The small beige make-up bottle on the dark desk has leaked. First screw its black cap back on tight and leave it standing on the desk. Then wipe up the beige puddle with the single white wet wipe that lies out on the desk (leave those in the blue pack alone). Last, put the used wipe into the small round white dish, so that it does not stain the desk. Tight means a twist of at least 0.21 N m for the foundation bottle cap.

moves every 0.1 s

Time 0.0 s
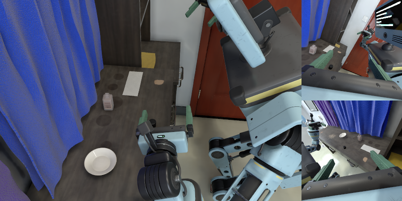C544 R548614489435549442435503576110e600651562 L513623368511507599596475491110e547684307

hold
Re495501499
Re489504498
Re484505497
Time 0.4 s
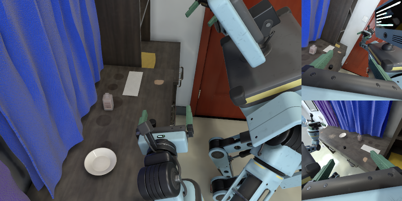C544 R548614489435549442435503576110e598652561 L513623368511507599596475491110e547684307

Re481505496
Re479505495
Re480506495
Re477505493
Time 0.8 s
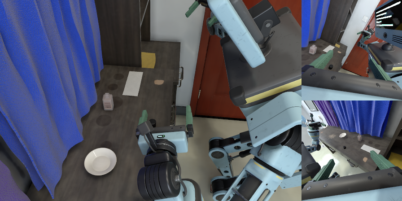C544 R548614489435549442435503576110e589654560 L513623368511507599596475491110e547684307

R500500500501500500460e476504493 L500500500500500500466
R492500498505498501460e482496496 L496502501499497501500
R480500497511495503465 L491504503498493501500
R471501494516493504500 L486506504497490502500
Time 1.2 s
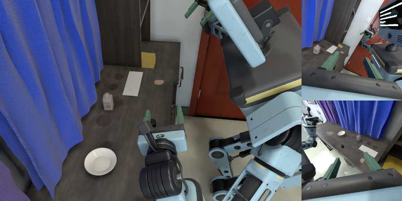C544 R544614489436553444432496574072e582652558 L511624369506509599597476496076e548684306

R468504491518492504500e482477498 L484507504497489502500
R468506488519492504500e463484489 L484507504497488502500
R469512481520490504500e463486487 L481508505496486502500
R471520474521488503500e467485486 L478509505495484502500
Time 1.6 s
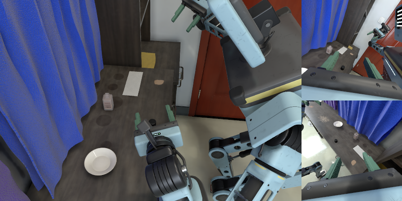C544 R529618483440565453424473559065e570644555 L503627371487514598597479516076e550684304

R476527469521487503500e469487484 L477509505494483502500
R481532467521486502500e470489482 L477510505494483502500
R485534466522484501500e470489481 L477510505494483502500
R486534466522482500500e468489476 L477510505494483501500
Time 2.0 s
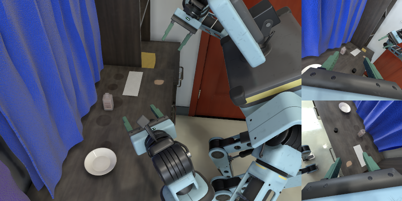C544 R520631469447577464415456530065e556638547 L493632374462522590590485541076e551683302

R486533466521481499500e468488472 L478510504494483500500
R485533465521479498500e470484471 L478510504494483500500
R485531464521478496500e469484467 L477510504494483500500
R484528463519477495500e470485463 L478510503494483499500
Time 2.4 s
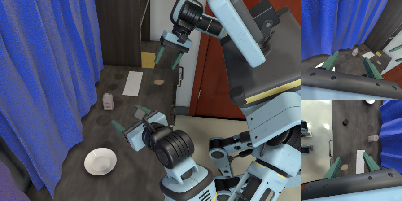C544 R513647451462590479411458482065e542632534 L482637376439531573574490567076e549680301

R484527462517476494500e472488460 L478510503494483499500
R485526461516476493500e473493456 L478510503494483499500
R487525460514476492500 L478510503494483498500
R489525459513475491500e479494451 L478510502494483497500
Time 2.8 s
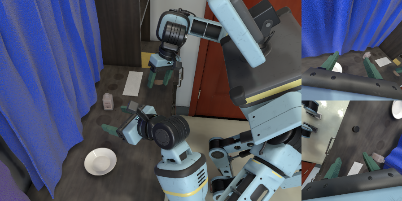C544 R506659434478597490422477442065e530628514 L472641377423538552554495584076e543678305

R491525458511474490500e483493451 L479510503495483497500
R493523458509474489500e486500450 L480510503495484497500
R495520463506478490500 L482509503496487497500
R497515470504483492500 L485507503497490498500
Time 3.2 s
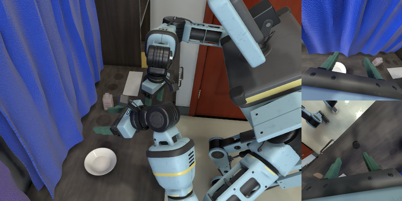C544 R503668417496600499445497416065e524628493 L464645378416545531535499594076e535676313

R499510479502488495500 L490505502
R500506488501493497500 L494503502
R500502495500497498500 L497502501500500500500
hold
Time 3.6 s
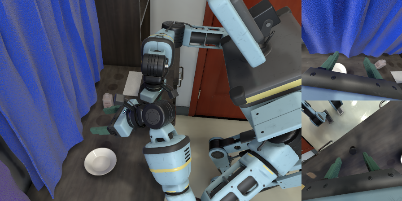C544 R503670412501600500454501411065e523629485 L461646379415545528532500595076e533676316

R500500500 L500500500
L500500500
R500501500500500501484
R499507499
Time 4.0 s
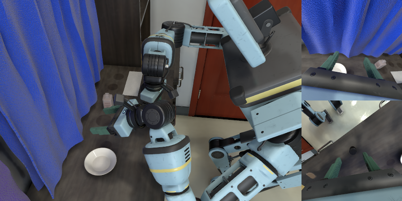C544 R503671412500600500454500411059e523629485 L461646379415545528532500595076e533676316

R498515498
R498523498
R499529498
R499527499
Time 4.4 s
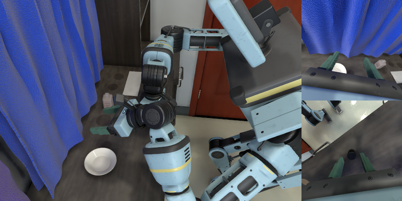C544 R502682412500600500454500411049e523634485 L461646379415545529532500595076e533676316

R499521499
R500515500
R500509500
R500504500
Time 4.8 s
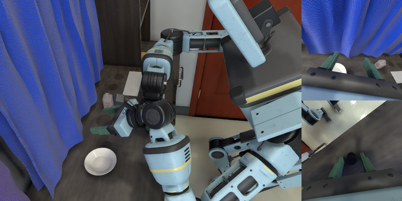C544 R502687411500600500454500411049e523638485 L461646379415545529532500595076e533676316

hold
hold
R500500500500500500460
R500500500500500500460
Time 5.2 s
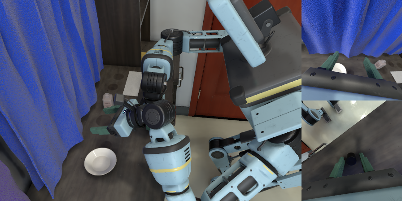C544 R502688411500600500454500411046e523638485 L461646379415545529532500595076e533676316

R500500500500500500460
R500500500500500500468
hold
hold
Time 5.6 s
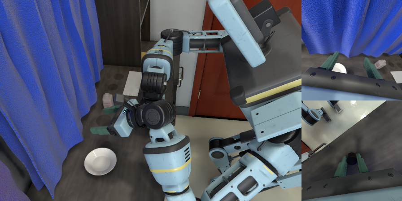C544 R502688411500600500454500411028e523638485 L461646379415545529532500595076e533676316

R500486501500497500500
R499472504500493500500
R496462514500487500500
R494459525500482500500 L500500502500499500500
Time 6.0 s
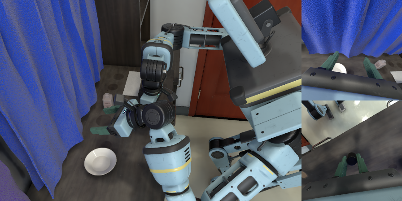C544 R501675416499600500467500406028e523633487 L461646379415545528532500595076e533676316

R491466536500479499500e505475529 L501503512500498500500
R489476544500478499500e508476536 L503506524500497501500
R488482549500478499500 L505508535500495502500
R489487549500479500500 L506508541501494503500e488503530
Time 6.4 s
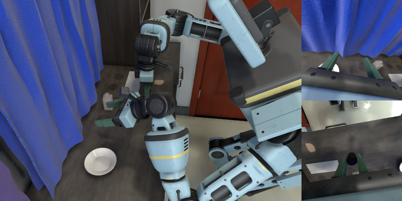C544 R496664435500600499500499400028e527624502 L463649391413543524526500597076e530679324

R490490544500482500500 L505508540501495503500e483481510
R491491538501484500500e512488527 L504507535501496503500e479458493
R491491535501484500500e512486524 L504507531501495502500e476445493
R491490537500484500500e512493523 L505508531500495502500e477444504
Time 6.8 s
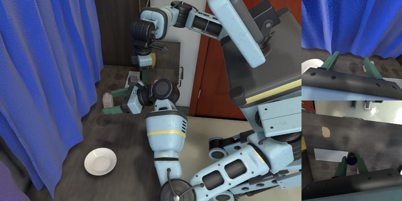C544 R492660452500600500525500403028e532621515 L465652407410539517519500598076e521664326

R491491540500483499500 L504510533500495502500e479449517
R490491538500484499500 L504512538501495502500e480455530
R491492533500486500500 L505515541501495502500e483462541
R494494525501489500500 L504520540500495502500e488471547
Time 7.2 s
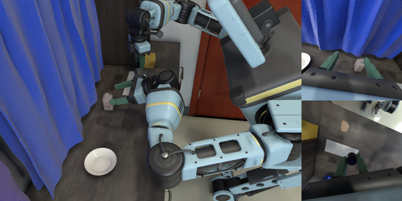C544 R489656468500600499546499411028e537621524 L467658423407535510511500599076e512644338

R496496515501493500500 L501525538500495502500e492480547
R498499507 L499528531500496501500e496490541
R499500503500499500500 L498525522e499497528
R500499500 L499518513e500499515
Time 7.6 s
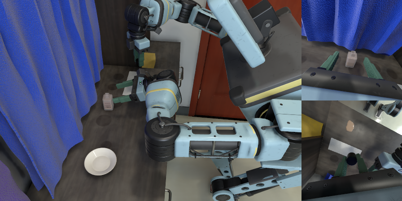C544 R488656471500600500550500414028e538620526 L466669435406534505506500600076e510638355

L499513507e500500507
L499507504e500500503
hold
hold
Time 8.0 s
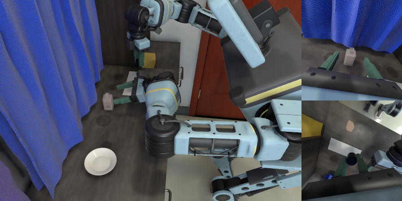C544 R488656471500600500550500414028e538620525 L466672437406534506506500600076e510638358

L500501500500500500484
L495506500500500501500e500497502
L489513500500499503500e500493505
L483517501501499504500e501490512
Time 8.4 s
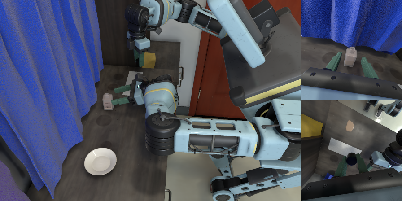C544 R488656471500600500550500414028e538620525 L462676437405531505505500600060e510637359

L480518501501499504500e501490513
L480514501500499504500e501493513
L483510501e501496510
L488504501500500501500e501496506
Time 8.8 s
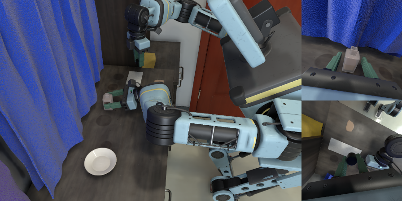C544 R488656471500600500550500414028e538620525 L455681437404527504504500600060e511634365

L494502500500500501500e500500503
L497501500e500500502
L499501500
hold
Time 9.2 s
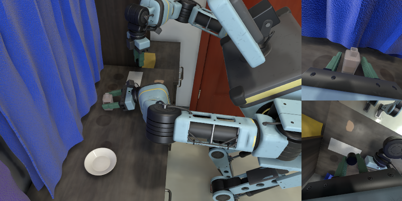C544 R488656471500600500550500414028e538620525 L453682437403526504504500600060e511633366

hold
L500500500500500500460
L500500500500500500460
L500500500500500500460
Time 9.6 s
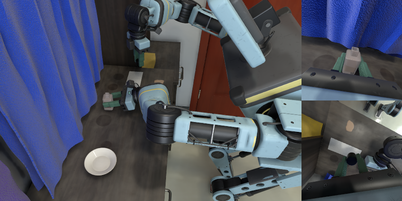C544 R488656471500600500550500414028e538620525 L453682437403526504504500600038e511634366

L500500500500500500462
hold
hold
L501495500e500494500
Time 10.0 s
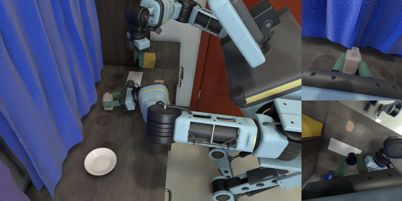C544 R488656471500600500550500414028e538620525 L453682437403526504504500600036e511634366

L504490500500501500500e500487498
L510488499500503500500e501479498
R500500498 L515490498500504500500e501480494
R496501490 L518493498500505500500
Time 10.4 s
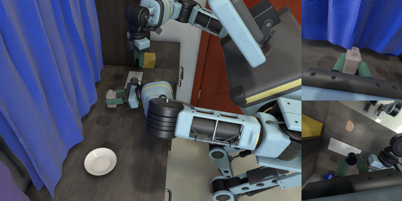C544 R488656470500600500550500414028e538620525 L458677437404526509509500600036e511626364

R491502480 L519498498500505500500
R487501470 L517500497501505500500
R485501463500500501500 L517501497500504500500
R483502460 L516502498500504501500e501492500
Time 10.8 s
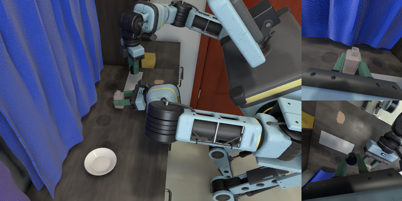C544 R482656456500600500550500414028e532620514 L466677435405526516516500599036e511625360

R483502460 L513504499500504501500e502489505
R483502460 L510507500500503500500e502489506
R484501461 L507508500500502499500e502493508
R487501468 L504508500e501496505
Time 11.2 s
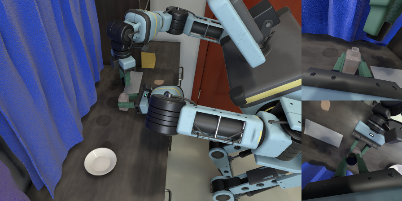C544 R475657439501600500551500414028e526619496 L470680435405526520520500598036e512621363

R489501475 L501505499e501498505
R493501484 L501503500
R496500491500500501500 L500502500
R498500496
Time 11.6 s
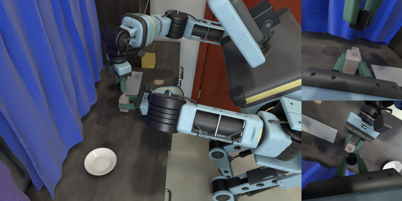C544 R472657433500600500550500414028e525619486 L470682435405526519520500598036e512620364

L500500500
hold
hold
R501505501500498500500
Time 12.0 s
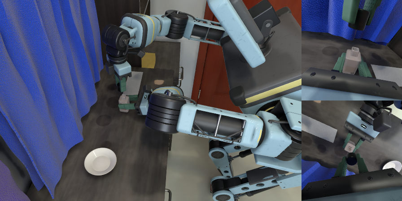C544 R472658433499600500551500414028e525619486 L470682435405526519520500598036e512620364

R501511503500496500500
R501516504500495499500
R501518504500494499500
R501516503500495500500
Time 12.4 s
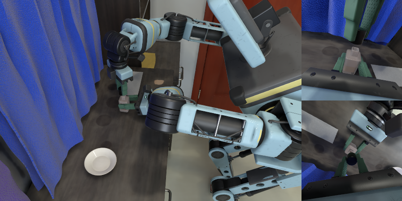C544 R472665434500600500557500418028e524622488 L470682435405526519520500598036e512620364

R500512502500496500500
R500509500500497500500
R500505500
R500502500500499500500
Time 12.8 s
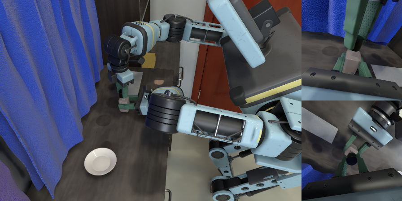C544 R472668434500600500560500420028e524624490 L470682435405526519520500598036e512620364

hold
hold
hold
R501500500
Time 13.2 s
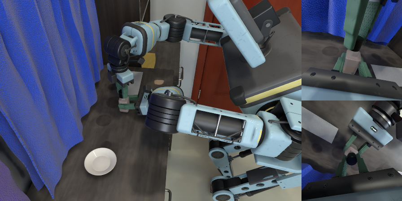C544 R472668434500600500561500421028e524624490 L470682435405526519520500598036e512620364

R502501501
R502502502
R501502502
R501501501
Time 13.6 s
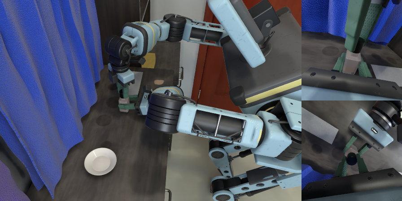C544 R473669435500600500561500421028e524625491 L470682435405526519520500598036e512620364

R501502499
R501502498
R499502497
R498502498
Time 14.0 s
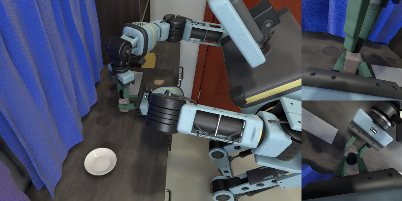C544 R473669435500600500561500420028e524625490 L470682435405526519520499598036e512621364

R497502499
R497502501
R498502502
R500502503
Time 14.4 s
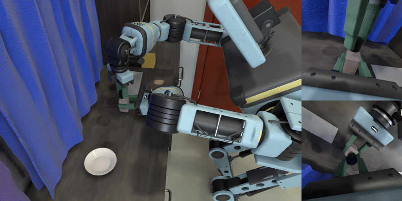C544 R472669435500600500561500421028e524625490 L470682435405526519520500598036e512621364

R501503504
R502502503
R503503501
R503502499
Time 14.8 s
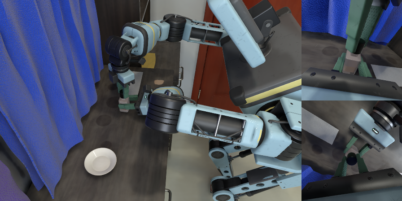C544 R473669435500600500561500420028e524625491 L470682435405526519520500598036e512620364

R501500497
R500500497
R499502499
R498502500
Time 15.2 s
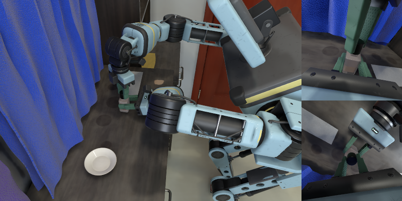C544 R473670435500600500561500421028e524625491 L470682435405526519520500598036e512621364

hold
hold
hold
R500502500
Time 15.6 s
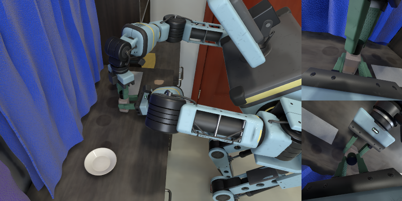C544 R473670435500600500561500421028e524625490 L470682435405526519520499598036e512620364

R500506500
R500505500500509500500
R500501499500525500500
R500499499500537500500
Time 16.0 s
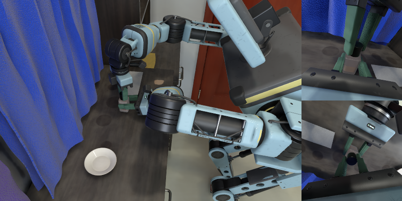C544 R473671435500600500539500408028e524626491 L470682435405526519520500598036e512620364

R500500499500540500500
R500501499499540500500 L500500501500500501500
R500502499499540501500
R500502499499540500500
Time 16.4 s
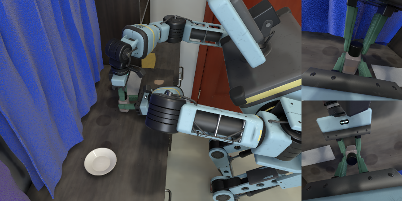C544 R473671435500600501487500401028e524626491 L470682435405526519520500598036e512621364

R500502499499540500500
R500502499499540500500
R500502499499540500500
R500502499499540500500
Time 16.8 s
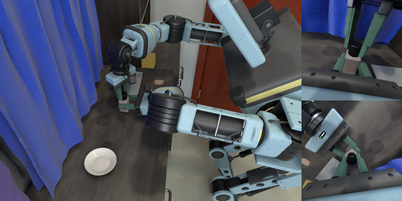C544 R473672435500600501427500432028e524626491 L470682435405526519520500598036e512621364

R500502499499540500500
R500502499499540500500
R500502499499540500500
R499502499499540500500
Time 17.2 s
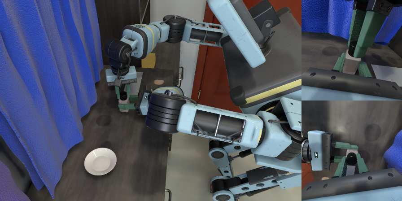C544 R473672435500600501401500486028e524626491 L470682435405526519520500598036e512621364

R499502499499540500500
R500502499499540501500
R500502499499539501500
R500502499499539501500
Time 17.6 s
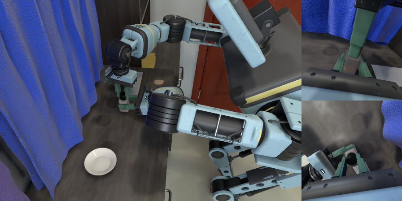C544 R473672435500600500410500544028e524626491 L470682435405525519520500598036e512621364

R499502499499540501500
R499502499499540500500
R499502499499540500500
R500502499500540501500
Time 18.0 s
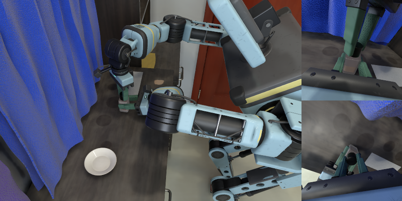C544 R473672435501600500452500588028e524626491 L470682435405526519520500598036e512621364

R500503499500540501500
R500502499499540501500
R499502499499540501500
R499503499499540500500
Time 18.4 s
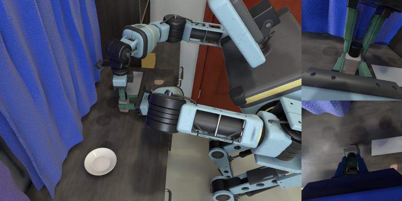C544 R473672435500600500511500599028e524626491 L470682435405525519520500598036e512621364

R500503499500540500500
R500502499500540501500
R500502499499540501500
R500503499499540501500
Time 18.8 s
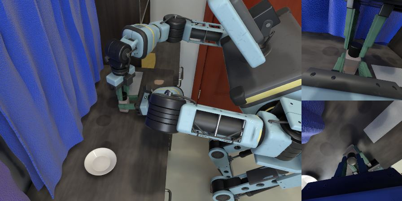C544 R473672435500600500566500575028e524625491 L470682435405525519520500598036e512621364

R500502499500540500500
R499502499500540500500
R500503499500540501500
R500502499499540501500
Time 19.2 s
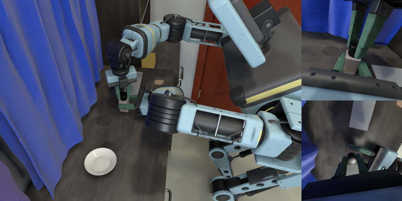C544 R473672435500600501597500524028e524625491 L470682435405525519520500598036e512621364

R500502499499539500500
R499502499500540500500
R500502499500540501500
R500502499499528501500
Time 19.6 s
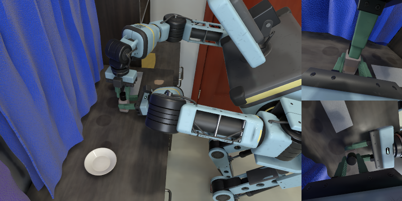C544 R473672435500600500594500467028e524625491 L470682435405525519520500598036e512621364

R500502499499511500500
R499502499
R499502499500500500500
hold
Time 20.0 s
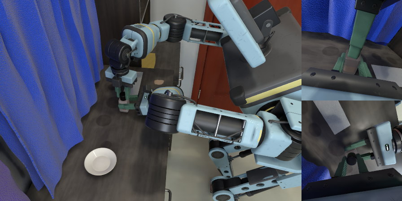C544 R473672435500600500592500462028e524625491 L470682435405526519520500598036e512621364

hold
R500502499499500500500 L501500500500497500500
R500502499499501500500 L501500500500492500500
R500502500500502500500 L501500499500489500500
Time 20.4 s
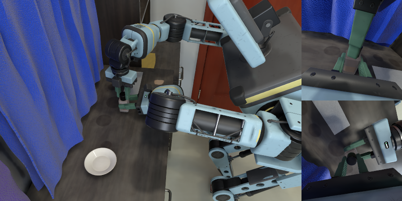C544 R473672435500600500592500461028e524625491 L470682435404526514514500599036e512622366

R500502499500502500500 L501500499500488500500
R499502499499502500500 L501500499500488500500e502507516
R499502499499502500500 L501500499500488500500e504501520
R500502499499503500500 L501500499500488500500e506495523
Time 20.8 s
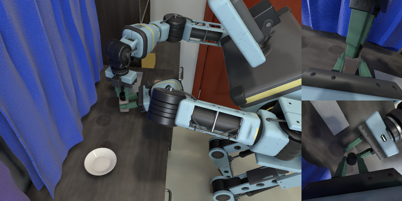C544 R473672435500600501591500457028e524625491 L470682434403526495495500600036e513624373

R500502499 L502500499500488500500
R500502499499502500500 L502500499500489500500
L501500499500492500500
R499502499500502500500 L502500499500495500500
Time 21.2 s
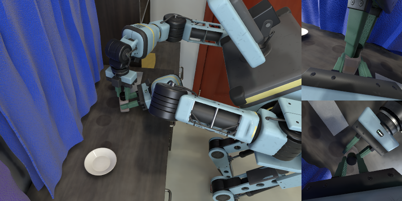C544 R473672435500600500590500456028e524625491 L470682434405525483483500598036e514625379

R500500500500500500500 L500500500500500500500
hold
hold
hold
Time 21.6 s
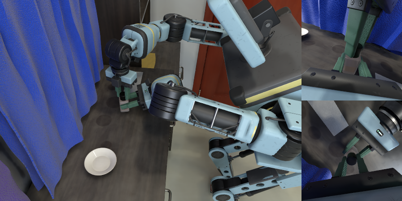C544 R473672435500600500589500455028e524625491 L470682434405525483483500599036e514625379

L500500500500501500500
R500500500500499500540
R500500500500499500540
R500500500500499500540
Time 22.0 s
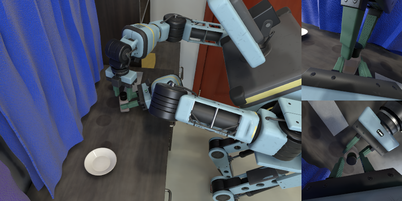C544 R473672435500600500590500456055e524625491 L470682434405525484484500599036e514625379

R500500500500500500530
hold
hold
hold
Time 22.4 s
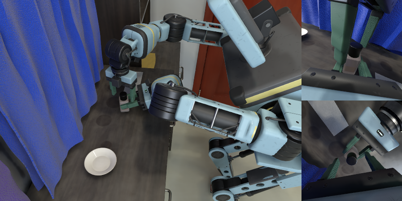C544 R473672435500600500590500456078e524625491 L470682434405525484484500599036e514625378

hold
R500499500
R497490501
R493478502
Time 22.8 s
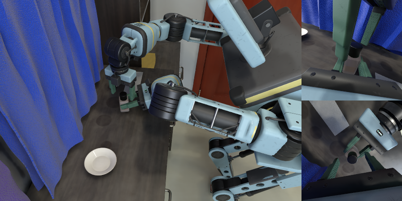C544 R472669436500600500590500456078e524624491 L470682434405525484484500599036e514625378

R490468509500496501500
R491464517500490503500
R494471524500481507500
R497482527501471510500
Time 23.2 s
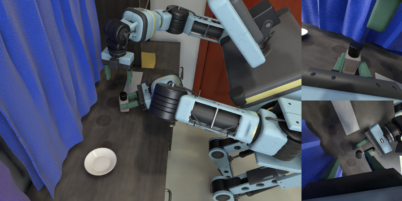C544 R469657442494600500595505470078e526617494 L470682434405525484484500599036e514625379

R501491529502466511500
R503496530503465512500
R505500531505465513500 L498496500
R506503530507466513500 L495491501500501500500
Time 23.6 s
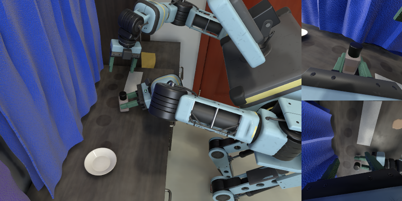C544 R470654455476597497594524523078e532618513 L470681434405526484484500599036e514624378

R507505529509466512500 L489490502500504500500
R508508528510466512500 L482492504500507500500
R510511526511468513500 L479495505500508500500
R511513525512468513500e526508535 L479498504500508500500
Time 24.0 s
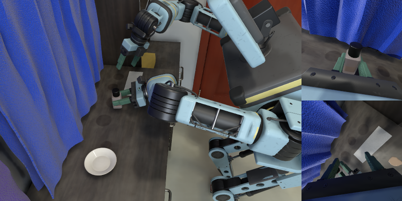C544 R474658469457590495559533573078e541622530 L462678435404526494494500600036e514621374

R512516521514468513500e526508531 L481501504500507500500
R513519518516469514500e525511527 L482502503500506500500
R514522515517471514500e525513525 L486504503500506500500
R514523512518472514500e524513522 L489506502500505500500
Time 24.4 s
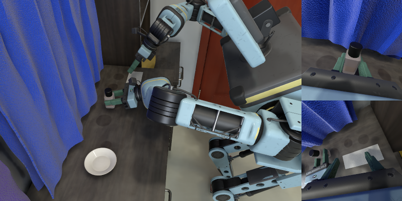C544 R479665476443582493519521596078e552626543 L455679437403526502502500600036e513622371

R513521507516476512500e519512516 L493507502500503500500
R510516504513481509500e515508512 L496506501
R507512502509489506500 L499504500
R505509501504495503500 L500502500
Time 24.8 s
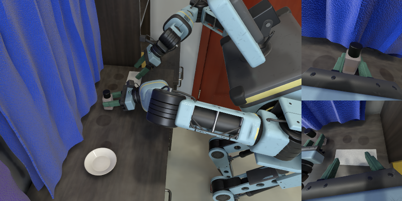C544 R484673478433574492488500599078e559630549 L453682437404526505505500600036e512623371

hold
hold
R500500500
hold
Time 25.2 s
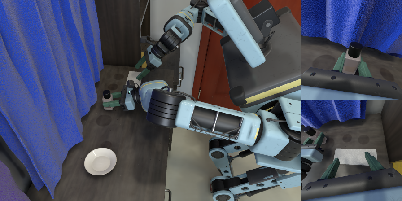C544 R484674479433574491487500599078e560631549 L453682437404526504505500600036e512624371

L500500500500500500528
hold
hold
hold
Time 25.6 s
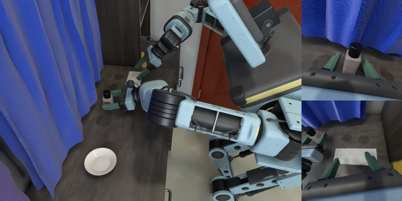C544 R484674479433574491487500599078e560631549 L453682437404526504505500600064e512624371

hold
hold
L501500500
L510496500
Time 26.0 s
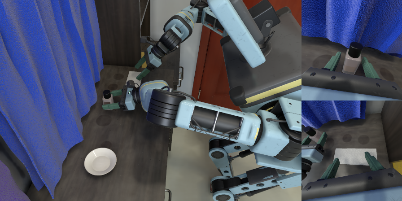C544 R484674479433574491487500599078e560631549 L454682437404526504505500600064e512624371

L521491498e502487500
L530484492
L535480485500502499500
L528480473500505496500
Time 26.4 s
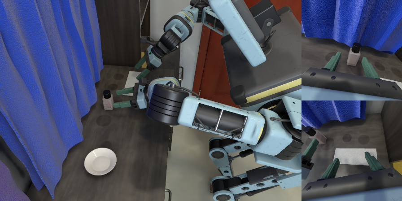C544 R484674479433574491487500599078e560631549 L467674432404527507507500600064e513616367

L517481463499508494500e504470449
L510483457499510493500e509471439
L508485455499511492500e513481429
R498501500 L507485455498511492500e517496421
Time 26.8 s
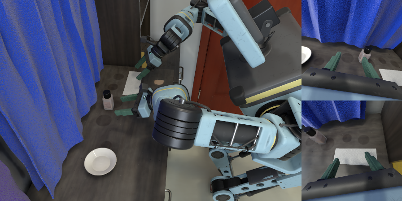C544 R484674479433574491487500599078e560631549 L471668416409537519520500598064e517605341

R496505500 L508486455498511493500e523510418
R493508500 L509487455498510493500e530518419
R492509500 L511487455497510493500e538521423
R492510501 L514488455497511493500e545525431
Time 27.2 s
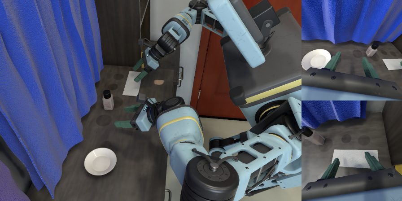C544 R481678479433574492488500599078e558632548 L477661394419548533538500593064e530612306

R492510500 L516488455497511493500e551525438
R493510500 L516489455496511493500e553524449
R494511501500501500500 L517489455496511494500e555521458
R495512500 L520489456496510494500e553523466
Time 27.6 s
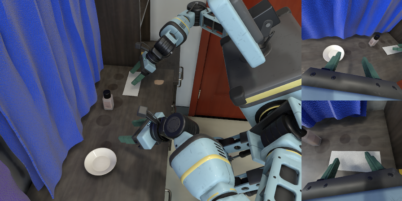C544 R478682479433574492488500599078e557634547 L485656374430558543553500585064e553622283

R496512500 L521489457496510494500e550523474
R498511500 L519492463496510494500
R499508500 L515494472496508495500
R499506500 L509496481497505497500
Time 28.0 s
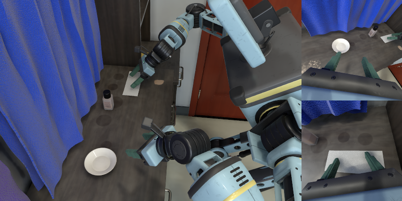C544 R477687479433574492488500599078e556637547 L492652360441565548563500578064e571630274

R500504500 L505498488499503498500
L503500494499502499500
L501500498
hold
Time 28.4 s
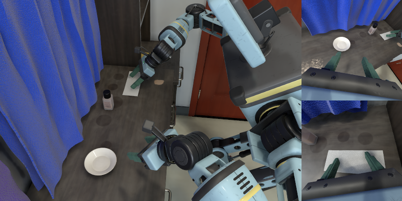C544 R477687479433574492488500599078e556637547 L493652358443566549565500576064e575631274

hold
hold
R500501500
R500502500
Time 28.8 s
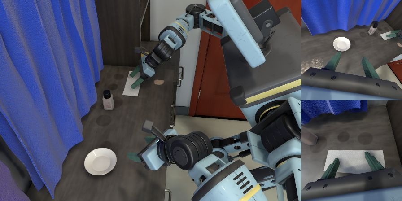C544 R477687479433574492488500599078e556637547 L493652358443566549565500576064e575631274

hold
R500503500500500499500
hold
hold
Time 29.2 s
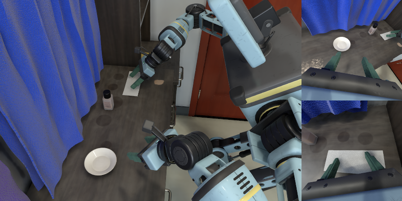C544 R477687479433574492488500599078e556637546 L493652358443566549565500576064e575631274

hold
R500503500500500499490
R500503500500500499490
R500503500500500500490
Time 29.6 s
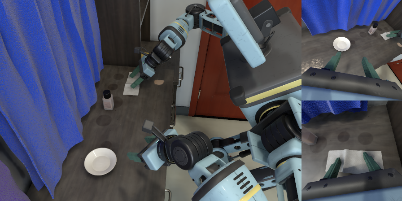C544 R477687479433574492488500599068e556637546 L493652358443566549565500576064e574631274

R500503501500500500490
R500503501500500499490
R500503501500500499490
R500503500500500499490
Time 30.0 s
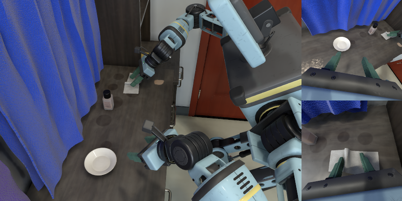C544 R477687479433574492488500599044e556637547 L493652358443566549565500576064e574631274

R500503500500500499490
R500503500500500499490
R500503500500500500490
R500503500500500500490
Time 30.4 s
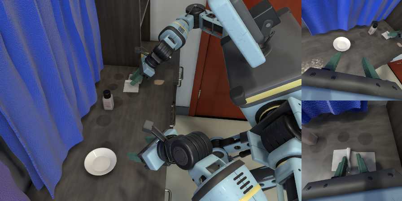C544 R477687479433574492488500599024e556637547 L493652358443566549565500576064e575631274

R500503500500500499490
R500503500500500499490
R500503500500500499490
R500503500500500499493
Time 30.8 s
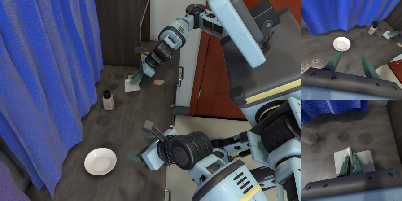C544 R477687479433574492488500599006e556637547 L493652358443566549565500576064e575631274

R500503501500500499495
R500503501
hold
hold
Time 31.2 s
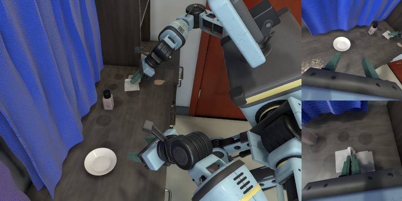C544 R477687479433574492488500599004e556637547 L493652358443566549565500576064e575631274

hold
hold
hold
hold
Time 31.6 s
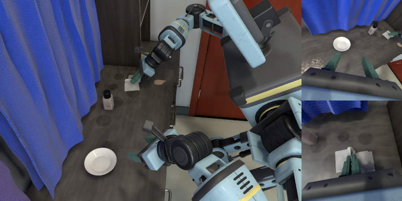C544 R477687479433574492488500599004e556637547 L493652358443566549565500576064e575631274

hold
hold
hold
hold
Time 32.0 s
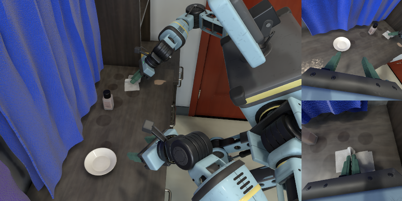C544 R477687479433574492488500599004e556637547 L493652358443566549565500576064e575631274

hold
hold
hold
hold
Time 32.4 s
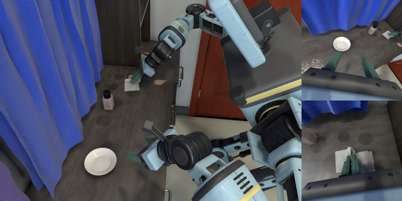C544 R477687479433574492488500599004e556637547 L493652358443566549565500576064e575631274

hold
hold
hold
hold
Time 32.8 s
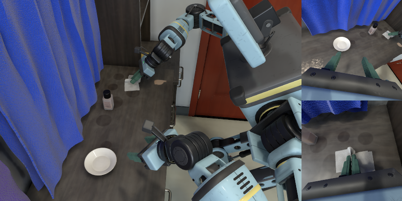C544 R477687479433574492488500599004e556637547 L493652358443566549565500576064e575631274

hold
hold
hold
hold
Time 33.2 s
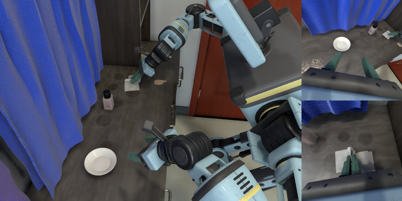C544 R477687479433574492488500599004e556637547 L493652358443566549565500576064e575631274

hold
hold
hold
hold
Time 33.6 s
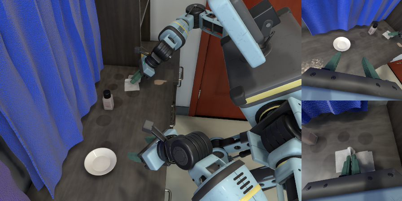C544 R477687479433574492488500599004e556637547 L493652358443566549565500576064e575631274

hold
hold
hold
hold
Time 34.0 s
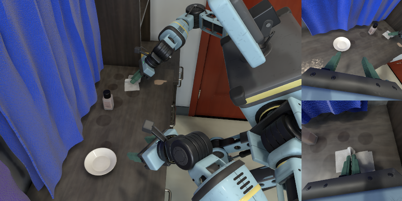C544 R477687479433574492488500599004e556637547 L493652358443566549565500576064e575631274

hold
hold
hold
R501500501
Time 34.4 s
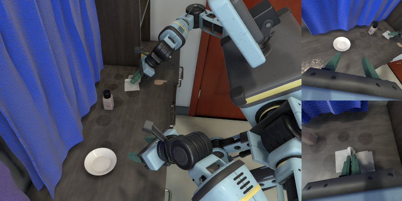C544 R477687479433574492488500599004e556637547 L493652358443566549565500576064e575631274

R504491500500497500500
R511483500500492500500
R525484500500487499500
R536490501501484498500
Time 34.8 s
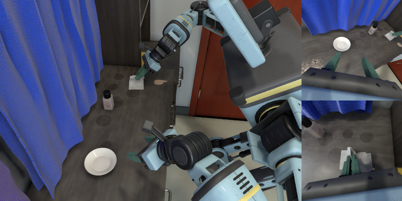C544 R485682479436575483474500597003e561635551 L493652358443566549565500576064e575631274

R540495501501482498500e533494518
R541499501500482498500e536495518
R541503501500482498500e537498517
R537507500500483499500
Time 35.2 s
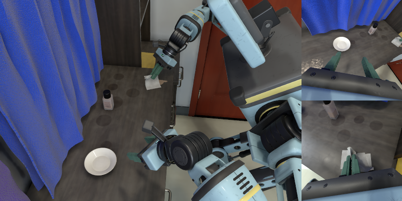C544 R503682479444576467449500586003e577633558 L493652358443566549565500576064e574631274

R525512500500487499500
R514516500500491499500
R506513499
R502508500500499499500
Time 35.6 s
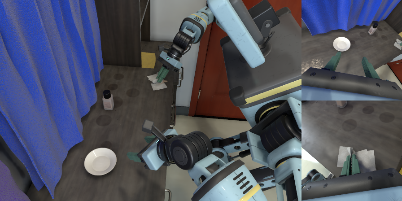C544 R508687479449577461440500580004e583635560 L493652358443566549565500576064e574631274

hold
hold
R500501500
R500501498500499500500
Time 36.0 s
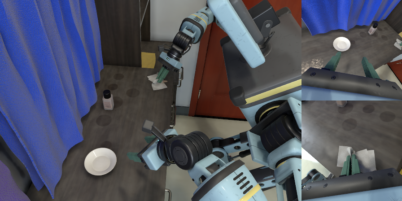C544 R508687479449577461440500580004e583636560 L493652358443566549565500576064e574631274

R500502493500496500500
R504503490500493500500
R513503491500492499500
R519503495500491499500
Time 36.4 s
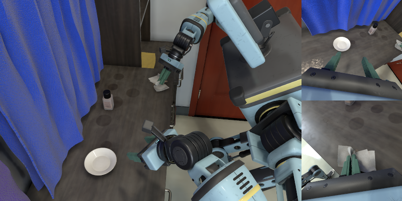C544 R512687476453577456432500573004e583636560 L493652358443566549565500576064e574631274

R521503504500491499500
R517503512500492499500
R507503517500492499500
R495504518500493499500
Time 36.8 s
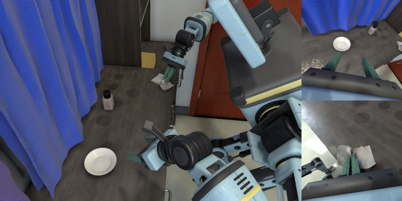C544 R516687481459576450423500564004e592636562 L493652357443566549565500576064e574631274

R483504516
R474504510501499499500
R468504501
R470504493
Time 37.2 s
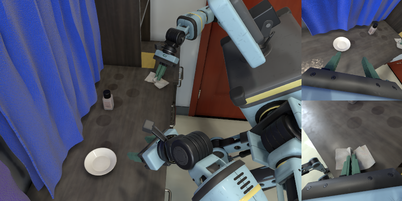C544 R506687483461577449422501562004e586636561 L493652358443566549565500576064e574631274

R479504484
R491504478
R507503476
R522503480
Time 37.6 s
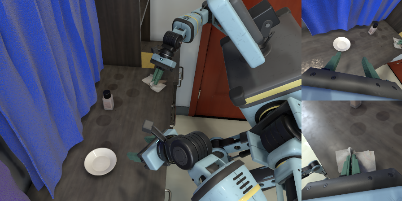C544 R505687474460577450422500562003e578636559 L493652358443566549565500576064e574631274

R533503489
R537503501
R534503512
R523504520
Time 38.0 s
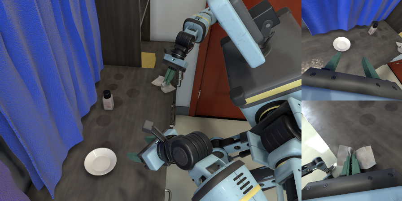C544 R519688476460577450422500562003e588637562 L493652357443566549565500576064e574631274

R506504524
R490504524
R475504520
R466504511
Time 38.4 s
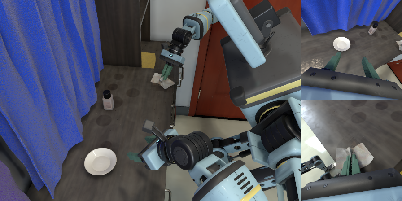C544 R515687484460577449422501562003e593637563 L494652358443566549565500576064e574631274

R465504499
R471504489
R482504482
R495504479
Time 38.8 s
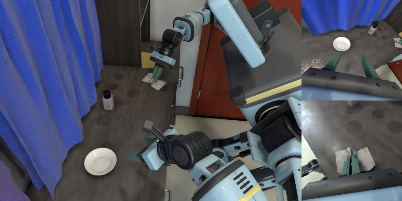C544 R503687480460577450422500562004e581637560 L493652358443566549565500576064e574631274

R509503480
R520503485
R527503493
R528503501
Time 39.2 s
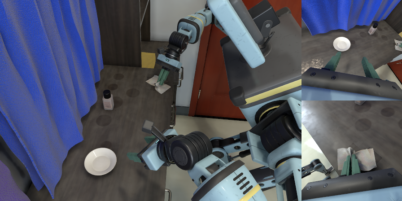C544 R511687475460577450422500562003e582638560 L493652358443566549565500576064e574631274

R522504509
R514504514
R504504517
R494504516
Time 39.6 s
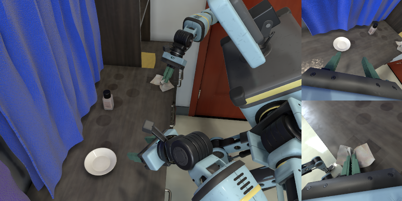C544 R516688480460576449422500562003e591638562 L493652357443566549565500576064e574631274

R484504513
R478504508
R476504501
R478504494
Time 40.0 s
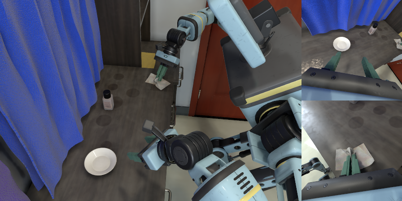C544 R508687482461577449422501562004e587638561 L493652358443566549565500576064e574631274

R485504488
R493504485
R504504483
R515503485
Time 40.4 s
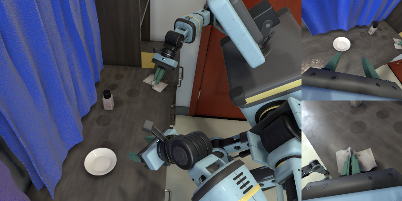C544 R506687476460577450422500562004e580639559 L493652358443566549565500576064e574631274

R525503491
R529503499
R528503508
R520504515
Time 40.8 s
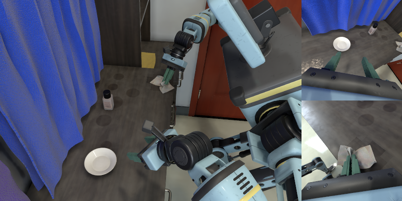C544 R517688477460577450422500562003e588639562 L493652357443566549565500576064e574631274

R508504521
R494504523
R479504519
R468504512
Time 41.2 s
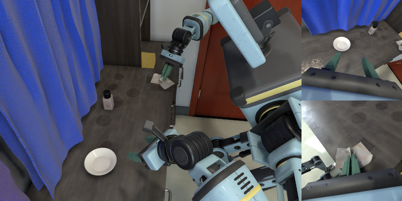C544 R513688484460577449422501562003e593638563 L494652358443566549565500576064e574631274

R463504501
R466504490
R477504480
R492504476
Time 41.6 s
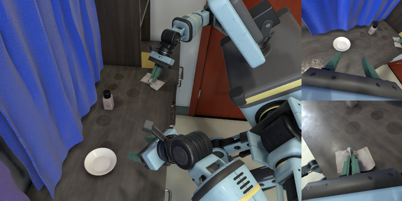C544 R501687479461577450422501562004e580640559 L493652358443566549565500576064e574631274

R510503476
R525503480
R534503490
R536503501
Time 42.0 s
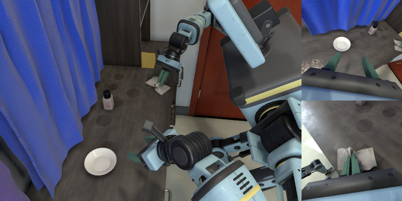C544 R512688473460577450422500562003e581640559 L493652357443566549565500576064e574631274

R531503512
R520503519
R504504523500500499500
R490504522
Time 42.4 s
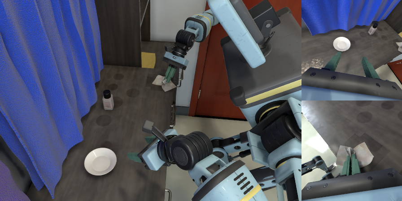C544 R518688480460576449422500562003e593639563 L493652357443566549565500576064e574631274

R478504517
R471504509
R470504499
R475504491
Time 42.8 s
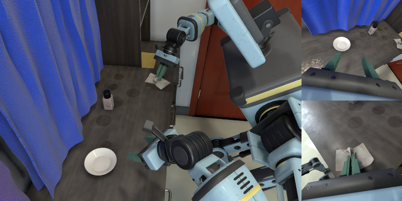C544 R507687483461577449422501562004e587640561 L493652358443566549565500576064e574631274

R485504485
R494504478
R502503469
R506503462
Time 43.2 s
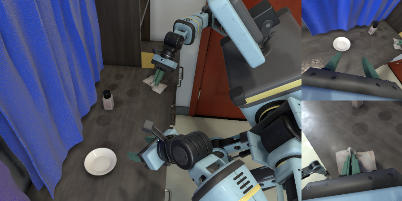C544 R505687472460577450422500562004e578642558 L493652358443566549565500576064e574631274

R508504460
R507504464
R506504472
R504504481
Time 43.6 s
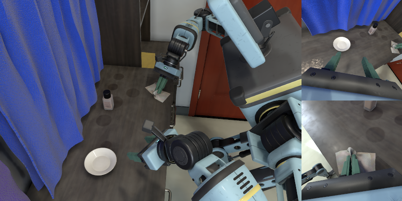C544 R507688459460577450422500563004e568645554 L493652358443566549565500576064e574631274

R502504490
hold
hold
R498490496
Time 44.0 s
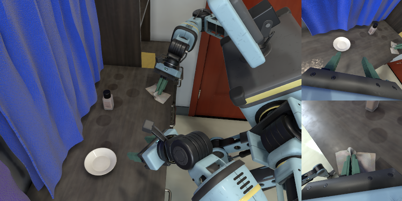C544 R508687458460577450422501563003e566645553 L493652358443566549565500576064e574631274

R496478491
R493465487
R492458485500500501500
R490456481499500501500e477479485
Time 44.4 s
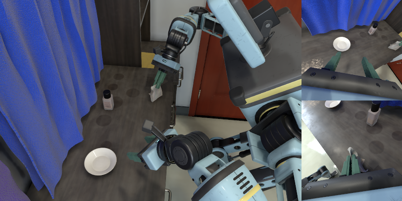C544 R505671451460576449422500562003e560640549 L493652358443566549565500576064e574631274

R487458477498500501500e475479482
R484461472498500502500e472482477
R482467468e470484473
R481473463499500502500e469485468
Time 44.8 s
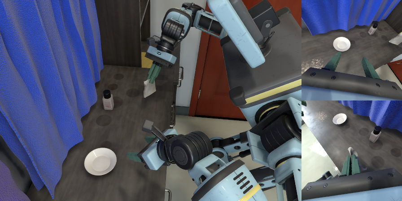C544 R497655438459574447422501562003e547632539 L493652358443566549565500576064e574631274

R479478460498500502500e470487464
R477485458
R476490458498500502500
R477495457498500502500
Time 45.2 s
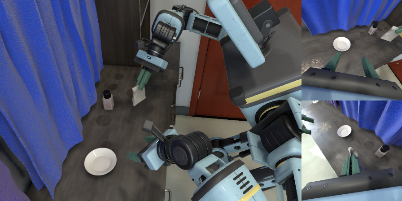C544 R487649420457572446422501562003e535628522 L493652358443566549565500576064e574631274

R477499456498500502500
R476501455498500502500e482498458
R476503455498500502500
R476505456498500502500
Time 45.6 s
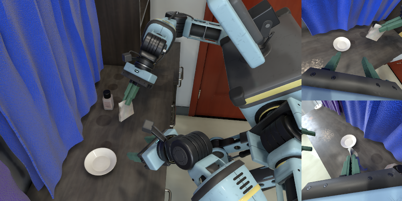C544 R477649400456570444422501562003e527627504 L493652358443566549565500576064e574631274

R476508456498500502500
R477510457498500502500
R477512457498500502500
R477515458498500502500
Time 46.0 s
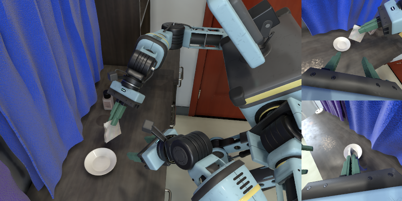C544 R467654380455568442422501562003e523630483 L493652358443566549565500576064e574631274

R478518461498500502500
R482517468
R486514476
R491510485499500501500
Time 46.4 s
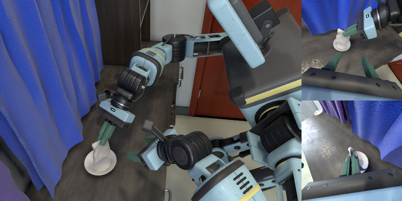C544 R460661367454567441421501562003e524634466 L493652358443566549565500576064e574631274

R494507492
R497503497
R499501499
hold
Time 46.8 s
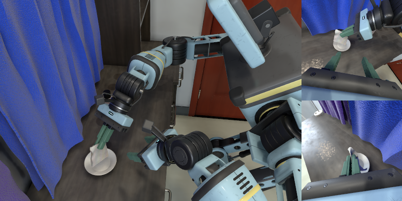C544 R459662366454566441421500562003e525635463 L493652358443566549565500576064e574631274

hold
hold
hold
hold
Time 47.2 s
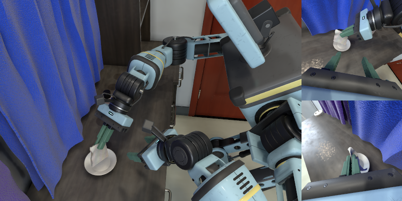C544 R459662366454566441421500562003e525635463 L493652358443566549565500576064e574631274

hold
hold
R499507500
R499515500
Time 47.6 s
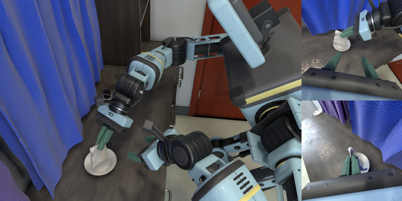C544 R458664366454566441422500562003e525636463 L493652358443566549565500576064e574631274

R498522500
R498525500
R498527501
R497527501
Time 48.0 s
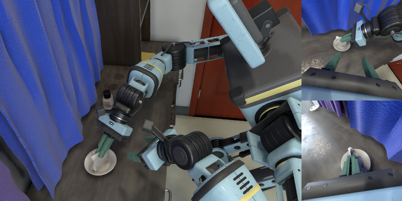C544 R458675366454566441421500562003e525641463 L493652358443566549565500576064e574631274

R497523501
R498517500
R499511500
R500506500
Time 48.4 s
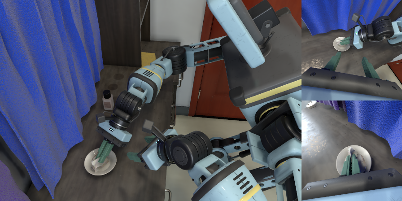C544 R457682366454566441421500562003e526646462 L493652358443566549565500576064e574631274

R500503500
hold
hold
hold
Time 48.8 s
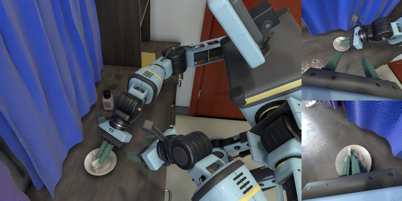C544 R457683366454566441422500562003e526646462 L493652358443566549565500576064e574631274

R500500500500500500524
hold
hold
hold
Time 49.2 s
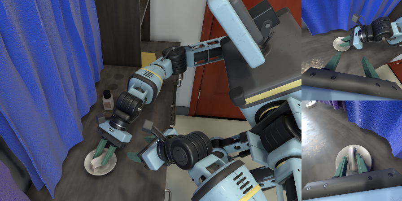C544 R457683366454566441421500562027e526646462 L493652358443566549565500576064e574631274

hold
hold
hold
hold
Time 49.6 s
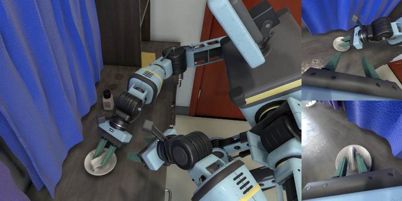C544 R457683366454566441421500562027e526646462 L493652358443566549565500576064e574631274

R501496501
R502487502
R503477504
R505470506e496481511
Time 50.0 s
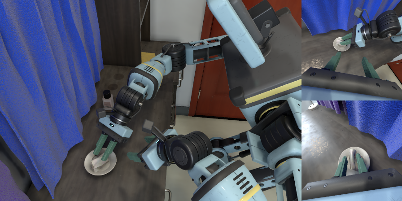C544 R458675368454566441422500562027e525643464 L493652358443566549565500576064e574631274

R507467509
R508467511
R509468512
R510469513
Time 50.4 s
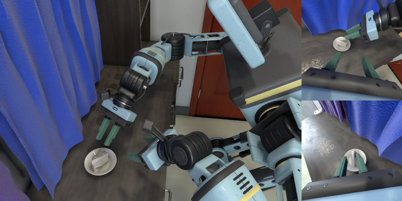C544 R462661372453566441422500562027e523635471 L493652358443566549565500576064e574631274

R510473513
R509479511
R507486508
R504491505
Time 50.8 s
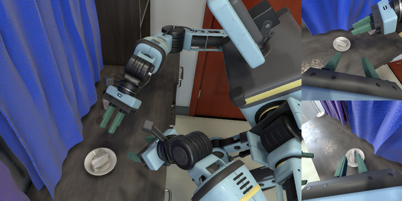C544 R465652377453566441422500562027e523630477 L493652358443566549565500576064e574631274

R502495502
R500498501
hold
hold
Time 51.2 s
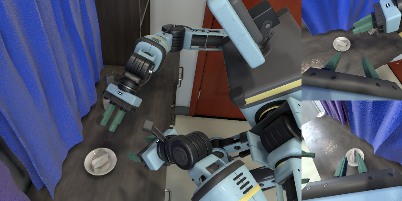C544 R465651377454566441421500562027e523630478 L493652358443566549565500576064e574631274

hold
hold
hold
hold
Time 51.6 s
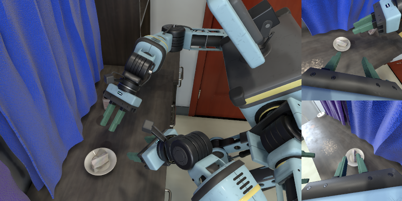C544 R465651377454566441421500562027e523630478 L493652358443566549565500576064e574631274

hold
hold
hold
hold
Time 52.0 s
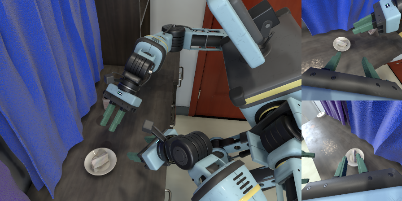C544 R465651377454566441421500562027e523630478 L493652358443566549565500576064e574631274

hold
hold
hold
hold
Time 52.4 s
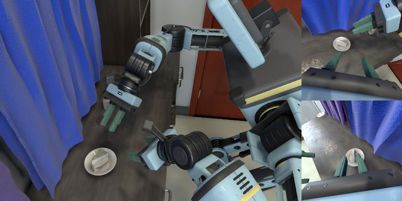C544 R465651377454566441421500562027e523630478 L493652358443566549565500576064e574631274

done
